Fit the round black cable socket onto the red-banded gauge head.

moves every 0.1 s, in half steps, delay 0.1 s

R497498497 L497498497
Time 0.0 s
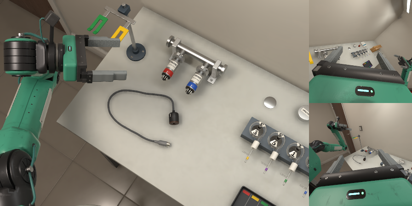C569 R534712253461507592592503539110e504770156 L464698352595529510522460411110e390767378

L510498506503496500500
L529500522504490501500
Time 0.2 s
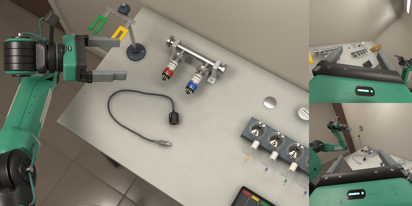C569 R534712253461507592592503539110e504770156 L464698353595529511522460411110e390767378

L551508539506482502500
L570516550510476503500
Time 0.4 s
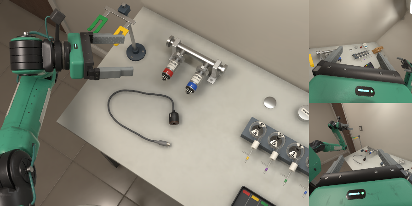C569 R534712253461507592592503539110e504770156 L470699357594529518528463412110e388765379

L582524555515474505500
L585532555516474503496
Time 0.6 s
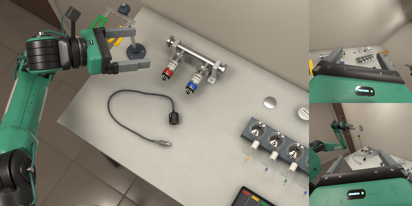C569 R534712253461507592592503539110e504770156 L477701362592530525535466413110e387763380

L582540549520474501500
L581546544524474500500e497458516
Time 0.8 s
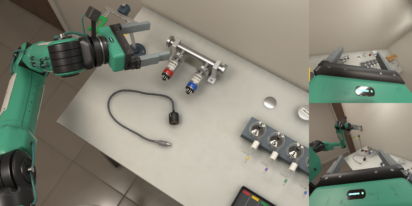C569 R534712253461507592592503539110e504770156 L488706370588529538546473415106e385756383

L580552532530476496500e505460515
L574558521534480495496e515476510
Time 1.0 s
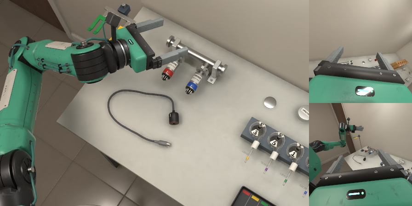C569 R534712253461507592592503539110e504770156 L497711374584524549554482418106e385752384

L566562509535486493500
L558562494536494489500
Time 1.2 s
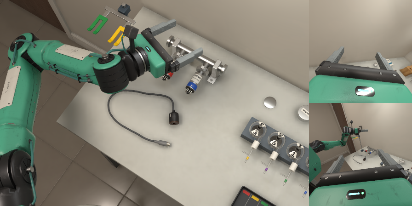C569 R534712253461507592592503539110e504770156 L503716375581518555558489419102e386751385

L545560481536500486500
L533558468536506486495
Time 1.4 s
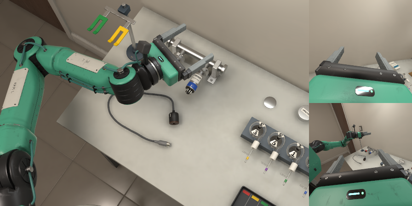C569 R534712253461507592592503539110e504770156 L509723375581507558559497419102e389754384

L522554459534512485500
L512550452533518486497
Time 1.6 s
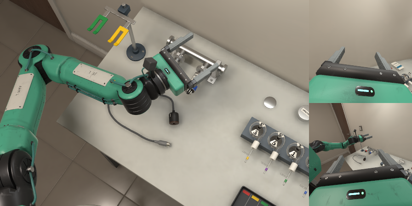C569 R534712253461507592592503539110e504770156 L513731370583492555556506417097e388764379

L502546449530522489500
L496542446529524491497e463534476
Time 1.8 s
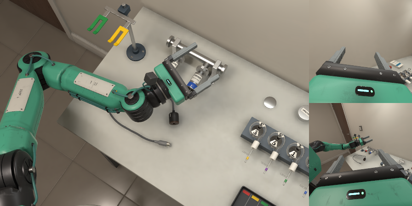C569 R534712253461507592592503539110e504770156 L514735366586485549551512415094e386766378

L493538444528526492500e461530477
L491536442526528494496e462520483
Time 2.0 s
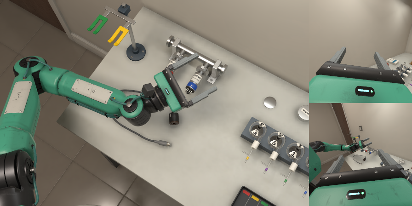C569 R534712253461507592592503539110e504770156 L514740359590476537542522412091e380771375

L489532443527528497500e464510487
L486532443526530501497e465506488
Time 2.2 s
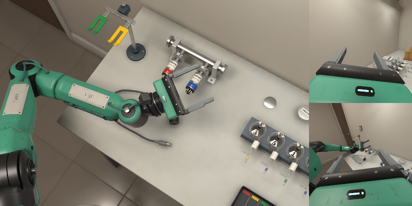C569 R534712253461507592592503539110e504770156 L513744353593471525533531411087e376772373

L486532443524530502500e468502491
L487532444524530505496e474500493
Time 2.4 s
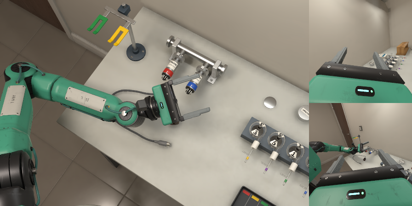C569 R534712253461507592592503539110e504770156 L512747349594471515526537411084e373772373

R500498497 L488532447525528508500
L486534449523528510497
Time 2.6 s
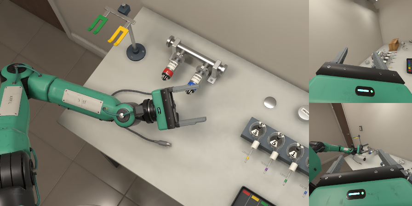C569 R534712253461507592592503539110e504770156 L511751342596473499513548413080e369772372

L488534450524528512500
L489536451524528512496
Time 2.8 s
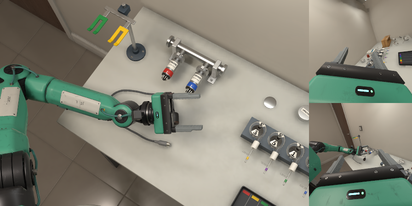C569 R534712253461507592592503539110e504770156 L510754338597476490504554416077e368772371

L489536454524528515500
L491538458523526517497
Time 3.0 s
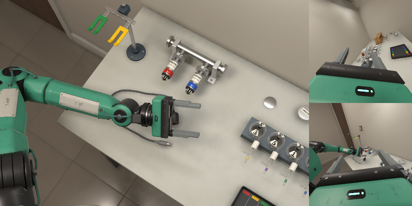C569 R534712253461507592592503539110e504770156 L509759333596483478493561421073e366773370

L491538461524524518500
L490540465524524518497
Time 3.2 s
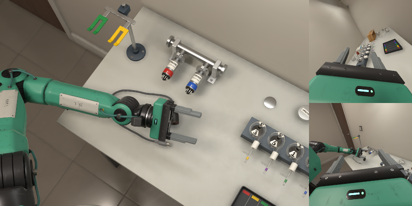C569 R534712253461507592592503539110e504770156 L508763329594491468482567428070e366774369

L492538469524522521500
L492540472524520521496
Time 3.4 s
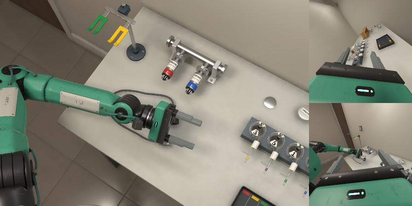C569 R534712253461507592592503539110e504770156 L507769324591504459469572438067e368768374

L493540478526520522500
L492540482524518524497
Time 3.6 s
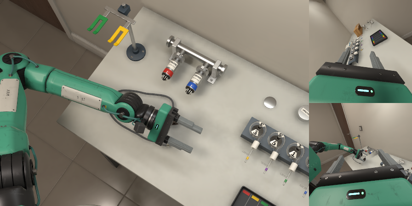C569 R534712253461507592592503539110e504770156 L507772322588512454461574445063e370763377

L492538488526516525500
L492538493527514526500
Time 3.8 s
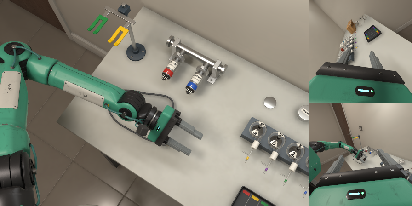C569 R534712253461507592592503539110e504770156 L507778320582528450449575458060e376752383

L493536496527510526500
L493534502527508526495
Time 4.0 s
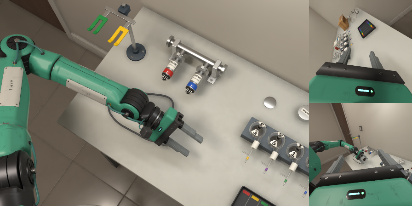C569 R534712253461507592592503539110e504770156 L506781320578537450442574465060e377750384

L492530506527508526500
L491526511527506526500
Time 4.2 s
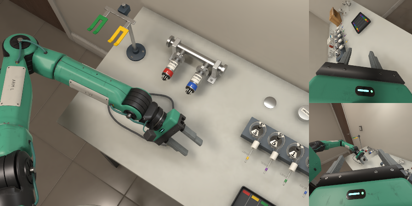C569 R534712253461507592592503539110e504770156 L506785321572550452434571474055e380750384

L490522515529504525500
L489520519529502525496
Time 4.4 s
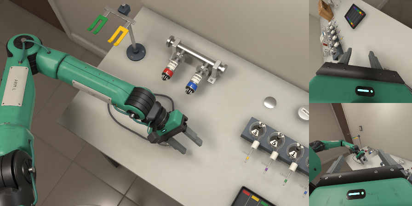C569 R534712253461507592592503539110e504770156 L505789323565564458426565484055e384751384

L486516522527500526500
L486512525527498526500
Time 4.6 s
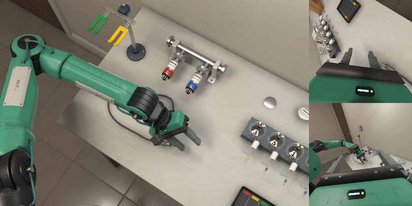C569 R534712253461507592592503539110e504770156 L503791325558574465420559491051e387752384

L484508528530498526500
L482504530530496526497
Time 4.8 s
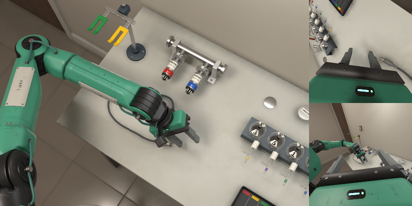C569 R534712253461507592592503539110e504770156 L502792327553580471416553495051e389753384

L480500530529494525500
L477496533530494523500
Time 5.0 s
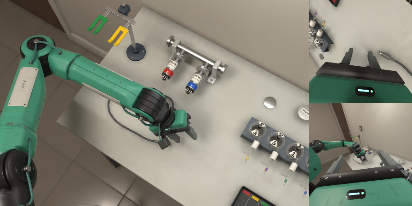C569 R534712253461507592592503539110e504770156 L500793332543589484410544499048e394754384

L474492533530492523500
L471490533530490523500
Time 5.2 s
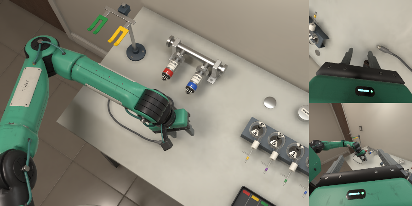C569 R534712253461507592592503539110e504770156 L498792335538592492407538501048e396754384

L468488531529490525500
L465486531529490525500
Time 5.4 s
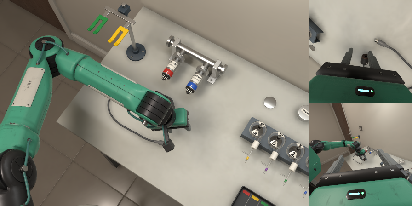C569 R534712253461507592592503539110e504770156 L495792339529595504404529500048e399754384

L468488528527492521500
L472492523524494518500
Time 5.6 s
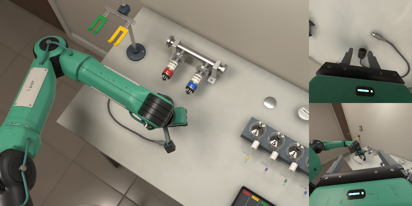C569 R534712253461507592592503539110e504770156 L492790342521597515402521499048e402754383

L477498514517496514500
L487504510509496508500
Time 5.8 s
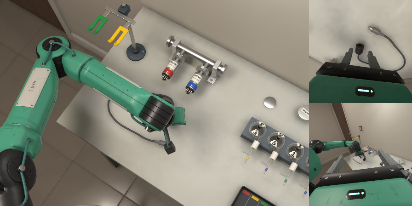C569 R534712253461507592592503539110e504770156 L489790345514596523401515499048e405754383

L492506503505498504500
L496502502
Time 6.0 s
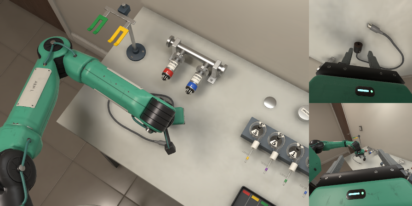C569 R534712253461507592592503539110e504770156 L488791346511596526401512498048e405754383

L498500499
hold
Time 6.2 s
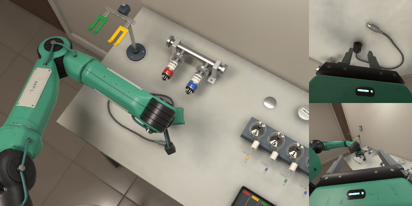C569 R534712253461507592592503539110e504770156 L488791346511596526401512498048e405754383

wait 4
L497496497
L495494496
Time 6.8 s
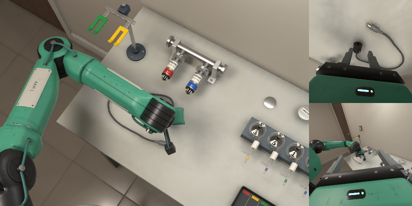C569 R534712253461507592592503539110e504770156 L488791346511596526401512498048e405754383

L498496496
hold
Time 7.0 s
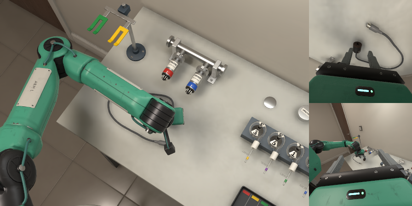C569 R534712253461507592592503539110e504770156 L487791345511596526401512498048e405754383

hold
L507504501
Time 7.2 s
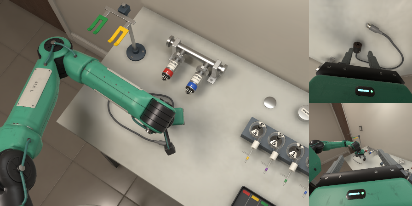C569 R534712253461507592592503539110e504770156 L488791345511596526401512498048e405754383

L515514505
L516524506502498501500
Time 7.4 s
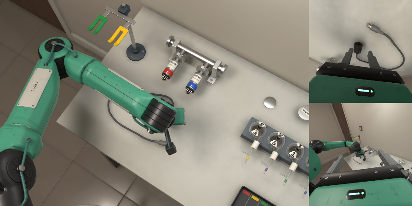C569 R534712253461507592592503539110e504770156 L489792346511596526401512498048e406755383

L512530508
L508528507
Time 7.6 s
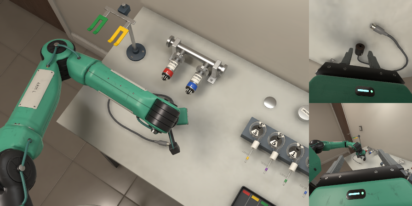C569 R534712253461507592592503539110e504770156 L491796347510596526401511497048e407757382

L503524505
L500514503
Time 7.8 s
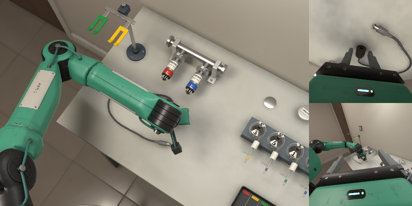C569 R534712253461507592592503539110e504770156 L492798348510596526401511497048e407757382

L499508502
hold
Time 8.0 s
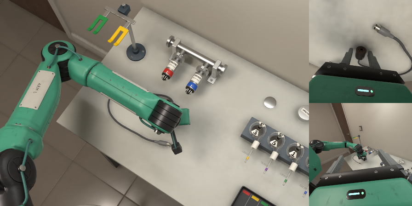C569 R534712253461507592592503539110e504770156 L492800348510596526401512497048e407757382

hold
L500496497500500500482
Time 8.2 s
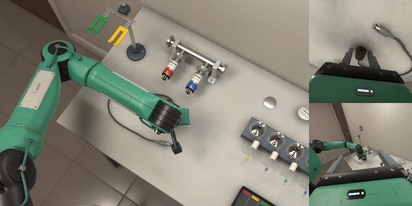C569 R534712253461507592592503539110e504770156 L492800348510596526401512497048e406758382

hold
hold
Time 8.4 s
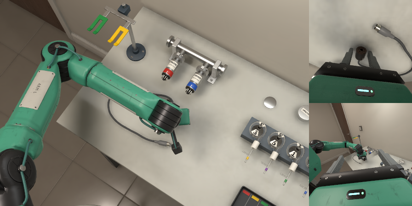C569 R534712253461507592592503539110e504770156 L492800348510596526401511497036e407758382

L498498499
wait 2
L498498499496494499500
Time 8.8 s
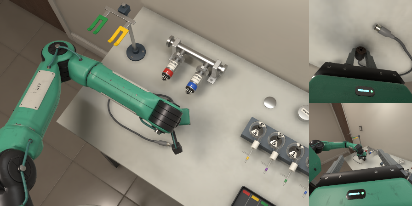C569 R534712253461507592592503539110e504770156 L492800348510596526401511497032e407758382

L500498497489486498500
L498498496484478497500
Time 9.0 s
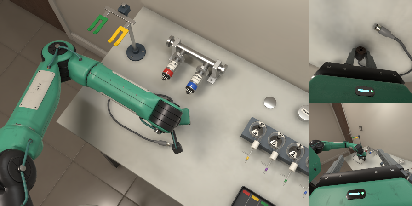C569 R534712253461507592592503539110e504770156 L492800348510596525401512495032e406758382

L498498496480472496500
L498498496477470496500
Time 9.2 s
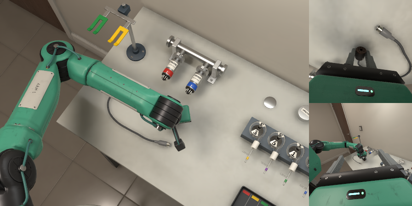C569 R534712253461507592592503539110e504770156 L492800348509597520402512487032e406758382

L500498497478470495500
L500500497478470492500
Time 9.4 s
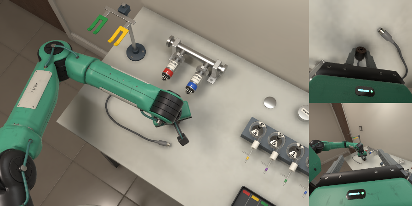C569 R534712253461507592592503539110e504770156 L492800348509599511405512472032e403757382

L501500496478470492500
L501500496479470490500
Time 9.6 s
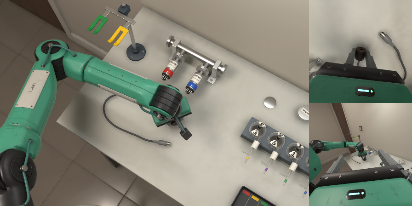C569 R534712253461507592592503539110e504770156 L492800348512599504409512461032e400756383

L501498496481470489500
L501498496482470487500
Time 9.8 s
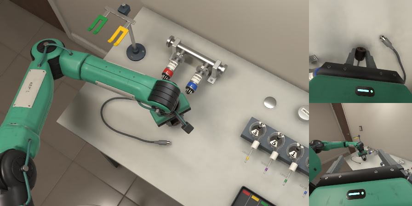C569 R534712253461507592592503539110e504770156 L492800347514599499413512453032e399756383

L502500494482470487500e470500501
L503500497483470486500
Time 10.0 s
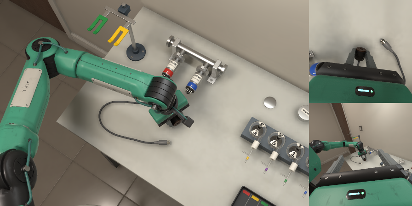C569 R534712253461507592592503539110e504770156 L493800347519598493419512442032e395755384

L503500497485470484500
L501500496487468484500
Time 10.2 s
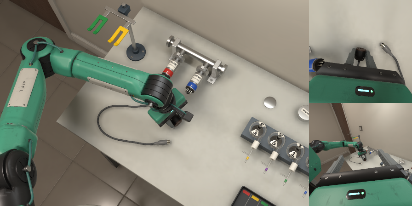C569 R534712253461507592592503539110e504770156 L493800347527596489429512431032e390753384

L502500494487468484500
L502500494489470482500
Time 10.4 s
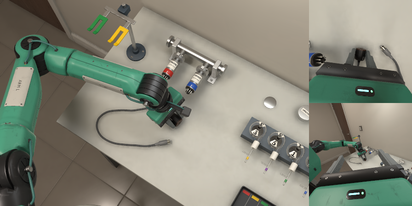C569 R534712253461507592592503539110e504770156 L494800347532594488436512424032e388752384

L503500497489470482500
L503498497490468481500
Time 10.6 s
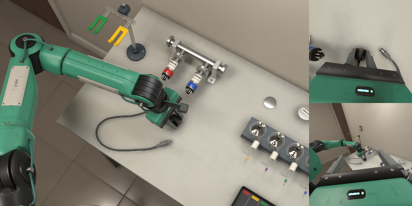C569 R534712253461507592592503539110e504770156 L494800346539591487446512417032e385750385

L501498498493468481500
L501498496493468481500
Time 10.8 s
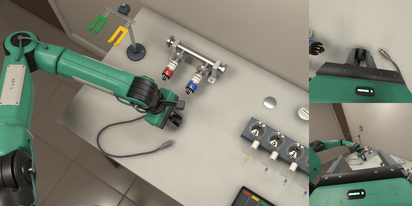C569 R534712253461507592592503539110e504770156 L495800346549587489460512409032e380747385

L501498496494468482500
L501498498497466482500
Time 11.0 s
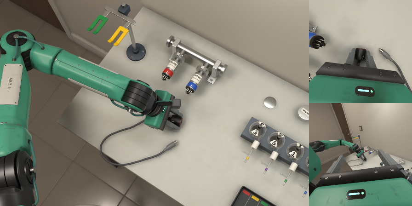C569 R534712253461507592592503539110e504770156 L495800346554584492468512406032e379746385

L501498498499466480500e482548482
L501498498499466480500
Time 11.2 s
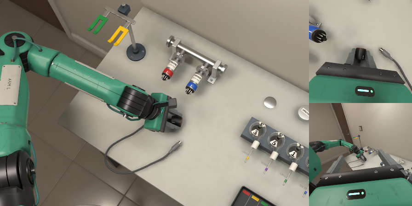C569 R534712253461507592592503539110e504770156 L495800346560580498481512403032e377748384

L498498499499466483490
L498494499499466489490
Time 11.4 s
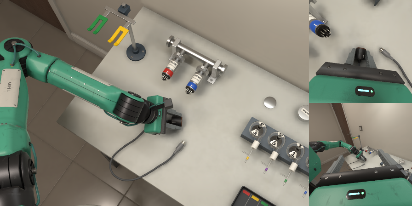C569 R534712253461507592592503539110e505770156 L495799346567574507497511401032e373758380

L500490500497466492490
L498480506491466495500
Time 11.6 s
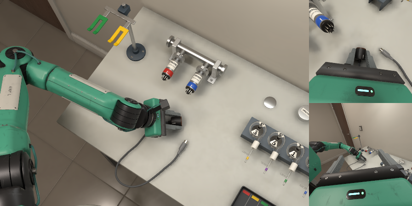C569 R534712253461507592592503539110e504770156 L495799346568572512507511401031e373761379

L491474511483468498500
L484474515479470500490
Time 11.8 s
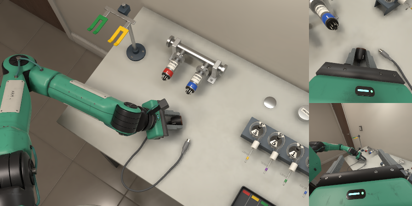C569 R534712253461507592592503539110e505770156 L495797347567572519522505403034e374768375

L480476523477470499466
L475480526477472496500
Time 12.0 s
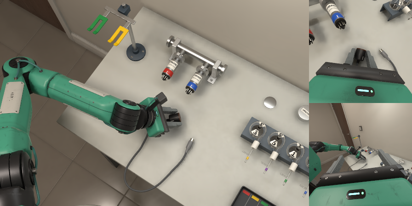C569 R534712253461507592592503539110e505770156 L494795348565573520530499405033e373768375

L471484528477472496500
L468486528476474495500
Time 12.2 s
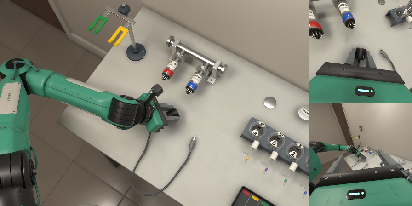C569 R534712253461507592592503539110e504770156 L491793351564574520540490409031e370769374

L468486528475474492500
L467488527475474492500
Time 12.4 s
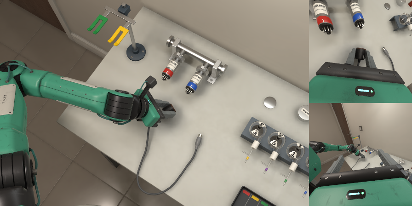C569 R534712253461507592592503539110e504770156 L487791355564575518550478416031e363771370

L467490527477474490500
L468490528476474488500
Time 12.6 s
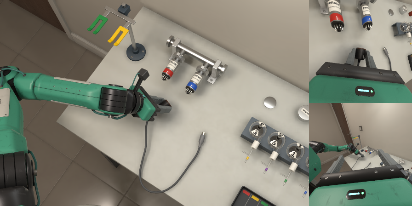C569 R534712253461507592592503539110e504770156 L484790359565574518557469424031e358774366

L474490527476474488500
L481492528478474486500
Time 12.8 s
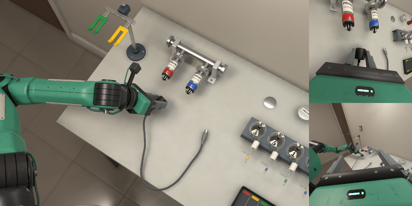C569 R534712253461507592592503539110e504770156 L481790361566573517561461431031e356776364

L488494529479476485500e483530464
L496494526481480486500
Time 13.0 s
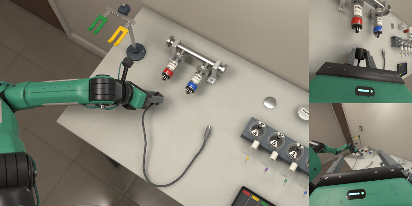C569 R534712253461507592592503539110e504770156 L479789364568571517565452440031e353780359

L503494521486484488500
L505496512491488492500
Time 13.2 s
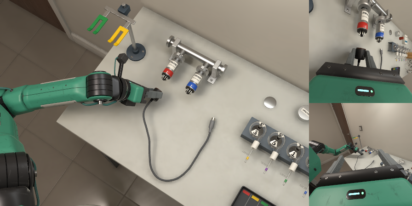C569 R534712253461507592592503539110e505770156 L479788368571568517566443451031e352784355

L503498508495492496500
hold
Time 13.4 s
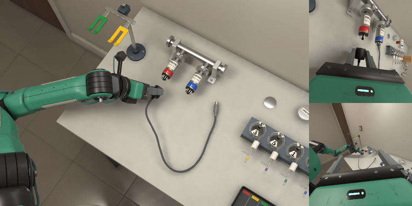C569 R534712253461507592592503539110e505770156 L479788370572567518567440455031e353785354

L500496500500500497500
hold
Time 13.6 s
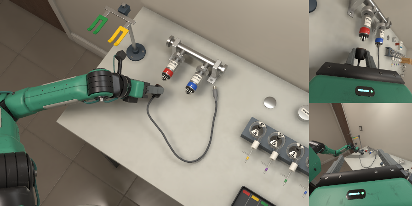C569 R534712253461507592592503539110e505770156 L480788370572567518567440456031e353785354

hold
hold
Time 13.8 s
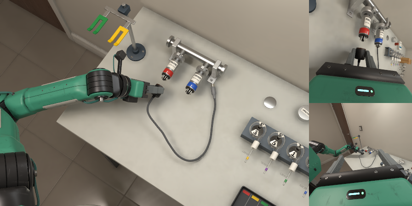C569 R534712253461507592592503539110e505770156 L480788370573566518566439456031e353786353

L500496503500500503500
L502494507499502504500
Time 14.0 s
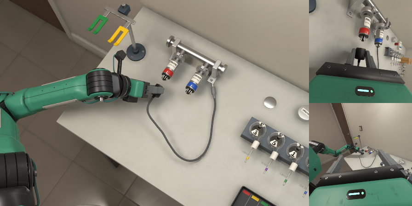C569 R534712253461507592592503539110e505770156 L480788370573566518566439456031e353786353

L502492510498504506500
L504490511499504507500
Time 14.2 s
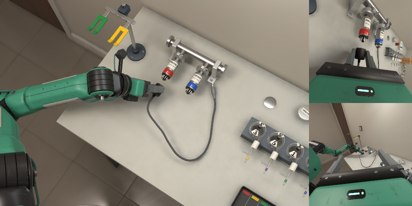C569 R534712253461507592592503539110e505770156 L480788371571568517567441456031e354784356

L502492510500502506500
L502492507499502504500
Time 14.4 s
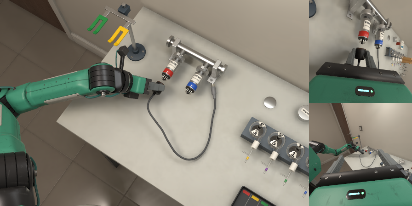C569 R534712253461507592592503539110e505770156 L481787373570570516568442455031e355782359

L503494505
L505496507
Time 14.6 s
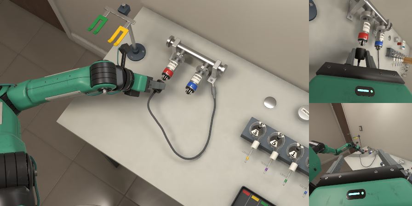C569 R534712253461507592592503539110e505770156 L481787374569571515569443455031e356781360

L506498508
L505496510
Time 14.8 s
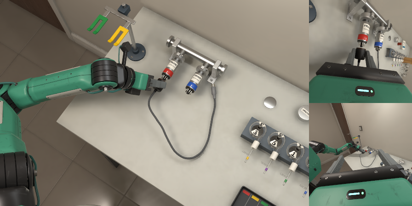C569 R534712253461507592592503539110e505770156 L482787374569571515569443455031e357781360

L505496510
L508496515
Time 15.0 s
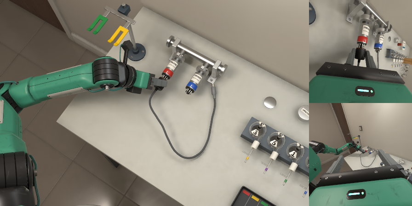C569 R534712253461507592592503539110e505770156 L482787375569571515569443455031e357781361

L513496522
L516496527
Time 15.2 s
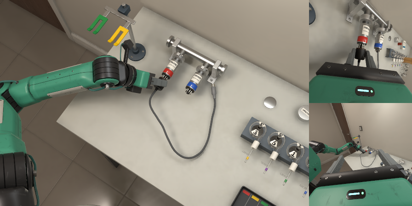C569 R534711253461507592592503539110e505770156 L482787375568572513569443455032e358780361

L516496524
L513496522
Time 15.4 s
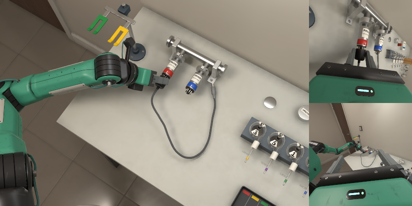C569 R534712253461507592592503539110e505770156 L484787378568572513569443455031e359780362

R498500499 L513496522
L513496519
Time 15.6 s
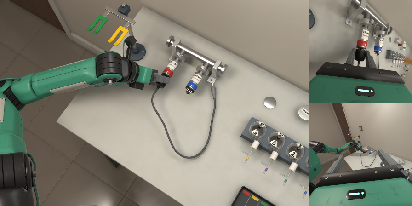C569 R534711253461507592592503539110e505770156 L484787379568572513569443455031e360779363

hold
hold
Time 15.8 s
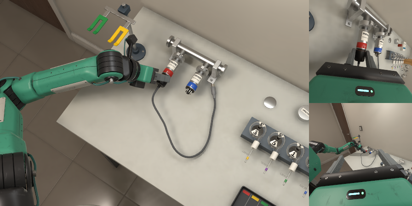C569 R534712253461507592592503539110e504770156 L485787379568572513569444455032e360779364

hold
hold
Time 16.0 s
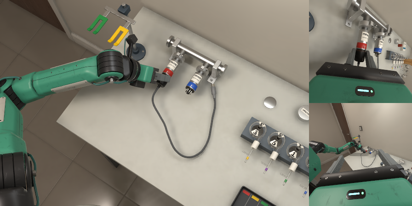C569 R534712253461507592592503539110e504770156 L485787379568572513569444455031e360779364

hold
hold
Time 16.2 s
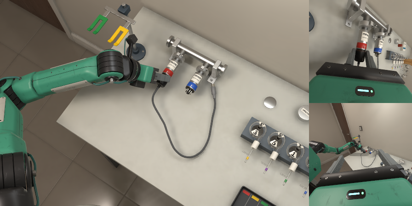C569 R534712253461507592592503539110e504770156 L485787379568572513569444455031e360779364

hold
L506496508
L502496504
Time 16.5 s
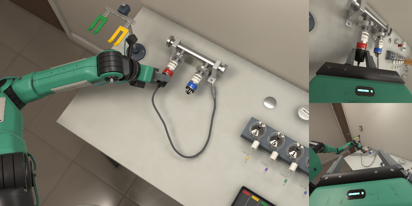C569 R534712253461507592592503539110e504770156 L485787379568572513569444455031e360779363

L498496499
R498498499 L497496495
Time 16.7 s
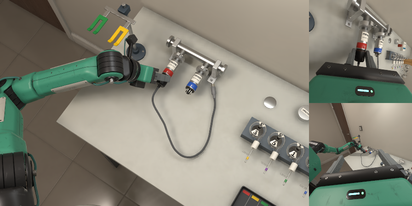C569 R534712253461507592592503539110e504770156 L485787379568572514569444455031e360779363

L495496493
hold
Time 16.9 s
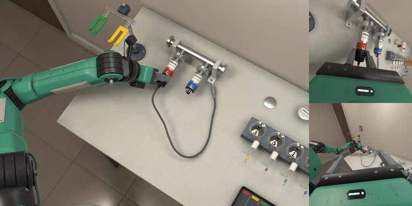C569 R534712253461507592592503539110e505770156 L485787379568571515569443455031e360780363

hold
hold
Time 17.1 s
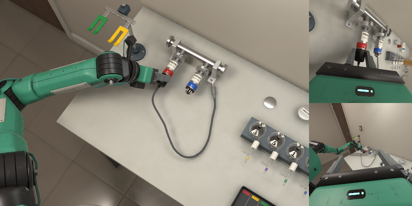C569 R534712254461507592592503539110e505770156 L485787379569571515569443455031e359780362

L497496495500500500525
hold
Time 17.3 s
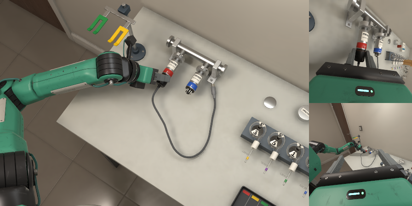C569 R534712253461507592592503539110e504770156 L485787379569571515569443455041e359780362

L497496495
hold
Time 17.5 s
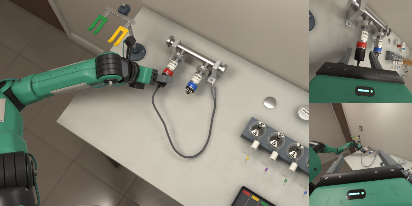C569 R534712253461507592592503539110e504770156 L484786379569571515569443455056e359780362

L497498497
L492496491
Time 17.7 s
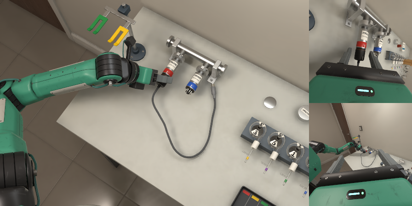C569 R534712253461507592592503539110e504770156 L484787379569571515569443455056e359780362

L484492481e490496497
L477486472
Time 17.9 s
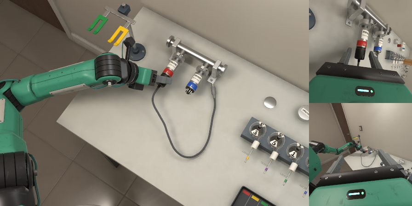C569 R534712253461507592592503539110e504770156 L483786377569571515569443455056e358780361

L470480461
L465476452
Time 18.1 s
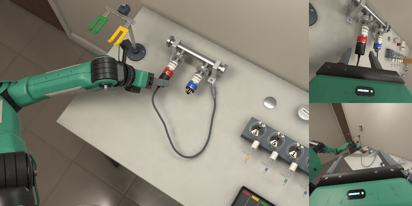C569 R534712253461507592592503539110e504770156 L480784373569571515569443455056e355780360

L462472446
L462470443
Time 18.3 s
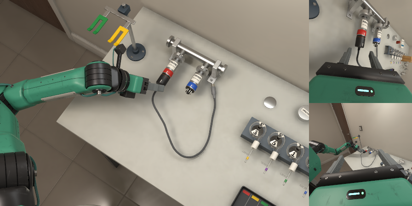C569 R534712253461507592592503539110e504770156 L477782369569571515569443455056e354781359

L465470446
L473474455
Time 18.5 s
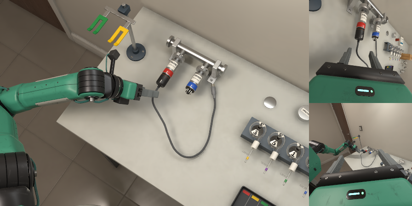C569 R534712253461507592592503539110e504770156 L472779362569571515569443455056e351782356

L481480467
L489488482
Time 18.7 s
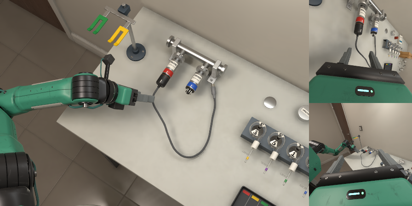C569 R534712253461507592592503539110e504770156 L470777359569571515569443455056e350782355

hold
hold
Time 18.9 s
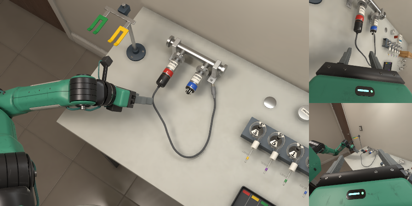C569 R534712253461507592592503539110e504770156 L470776358569571515569443455056e350782355

hold
L498498496
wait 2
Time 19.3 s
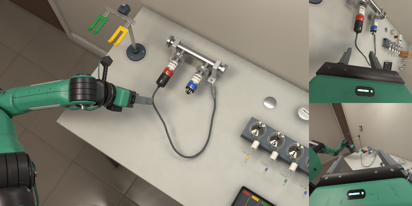C569 R534712253461507592592503539110e504770156 L470776357569571515569443455056e350782355

L498498499
hold
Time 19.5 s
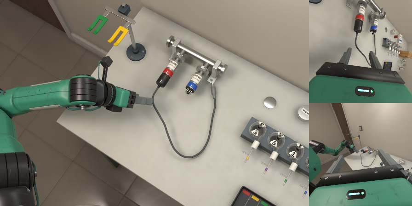C569 R534712253461507592592503539110e504770156 L470776357569571515569443455056e350782355

hold
hold
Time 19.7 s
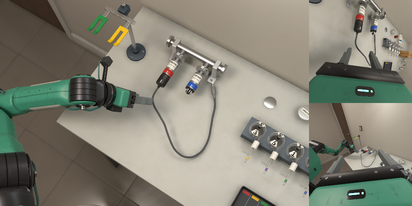C569 R534712253461507592592503539110e504770156 L470776357569571515569443455056e350782355

hold
hold
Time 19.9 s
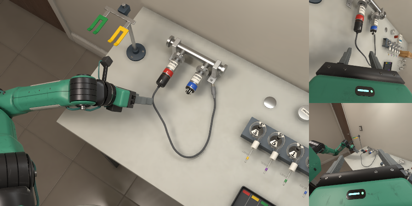C569 R534712253461507592592503539110e504770156 L470776357569571515569443455056e350782355

hold
hold
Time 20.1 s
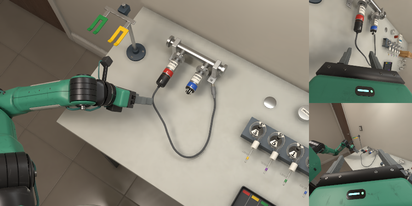C569 R534712253461507592592503539110e504770156 L470776357569571515569443455056e350782355

done
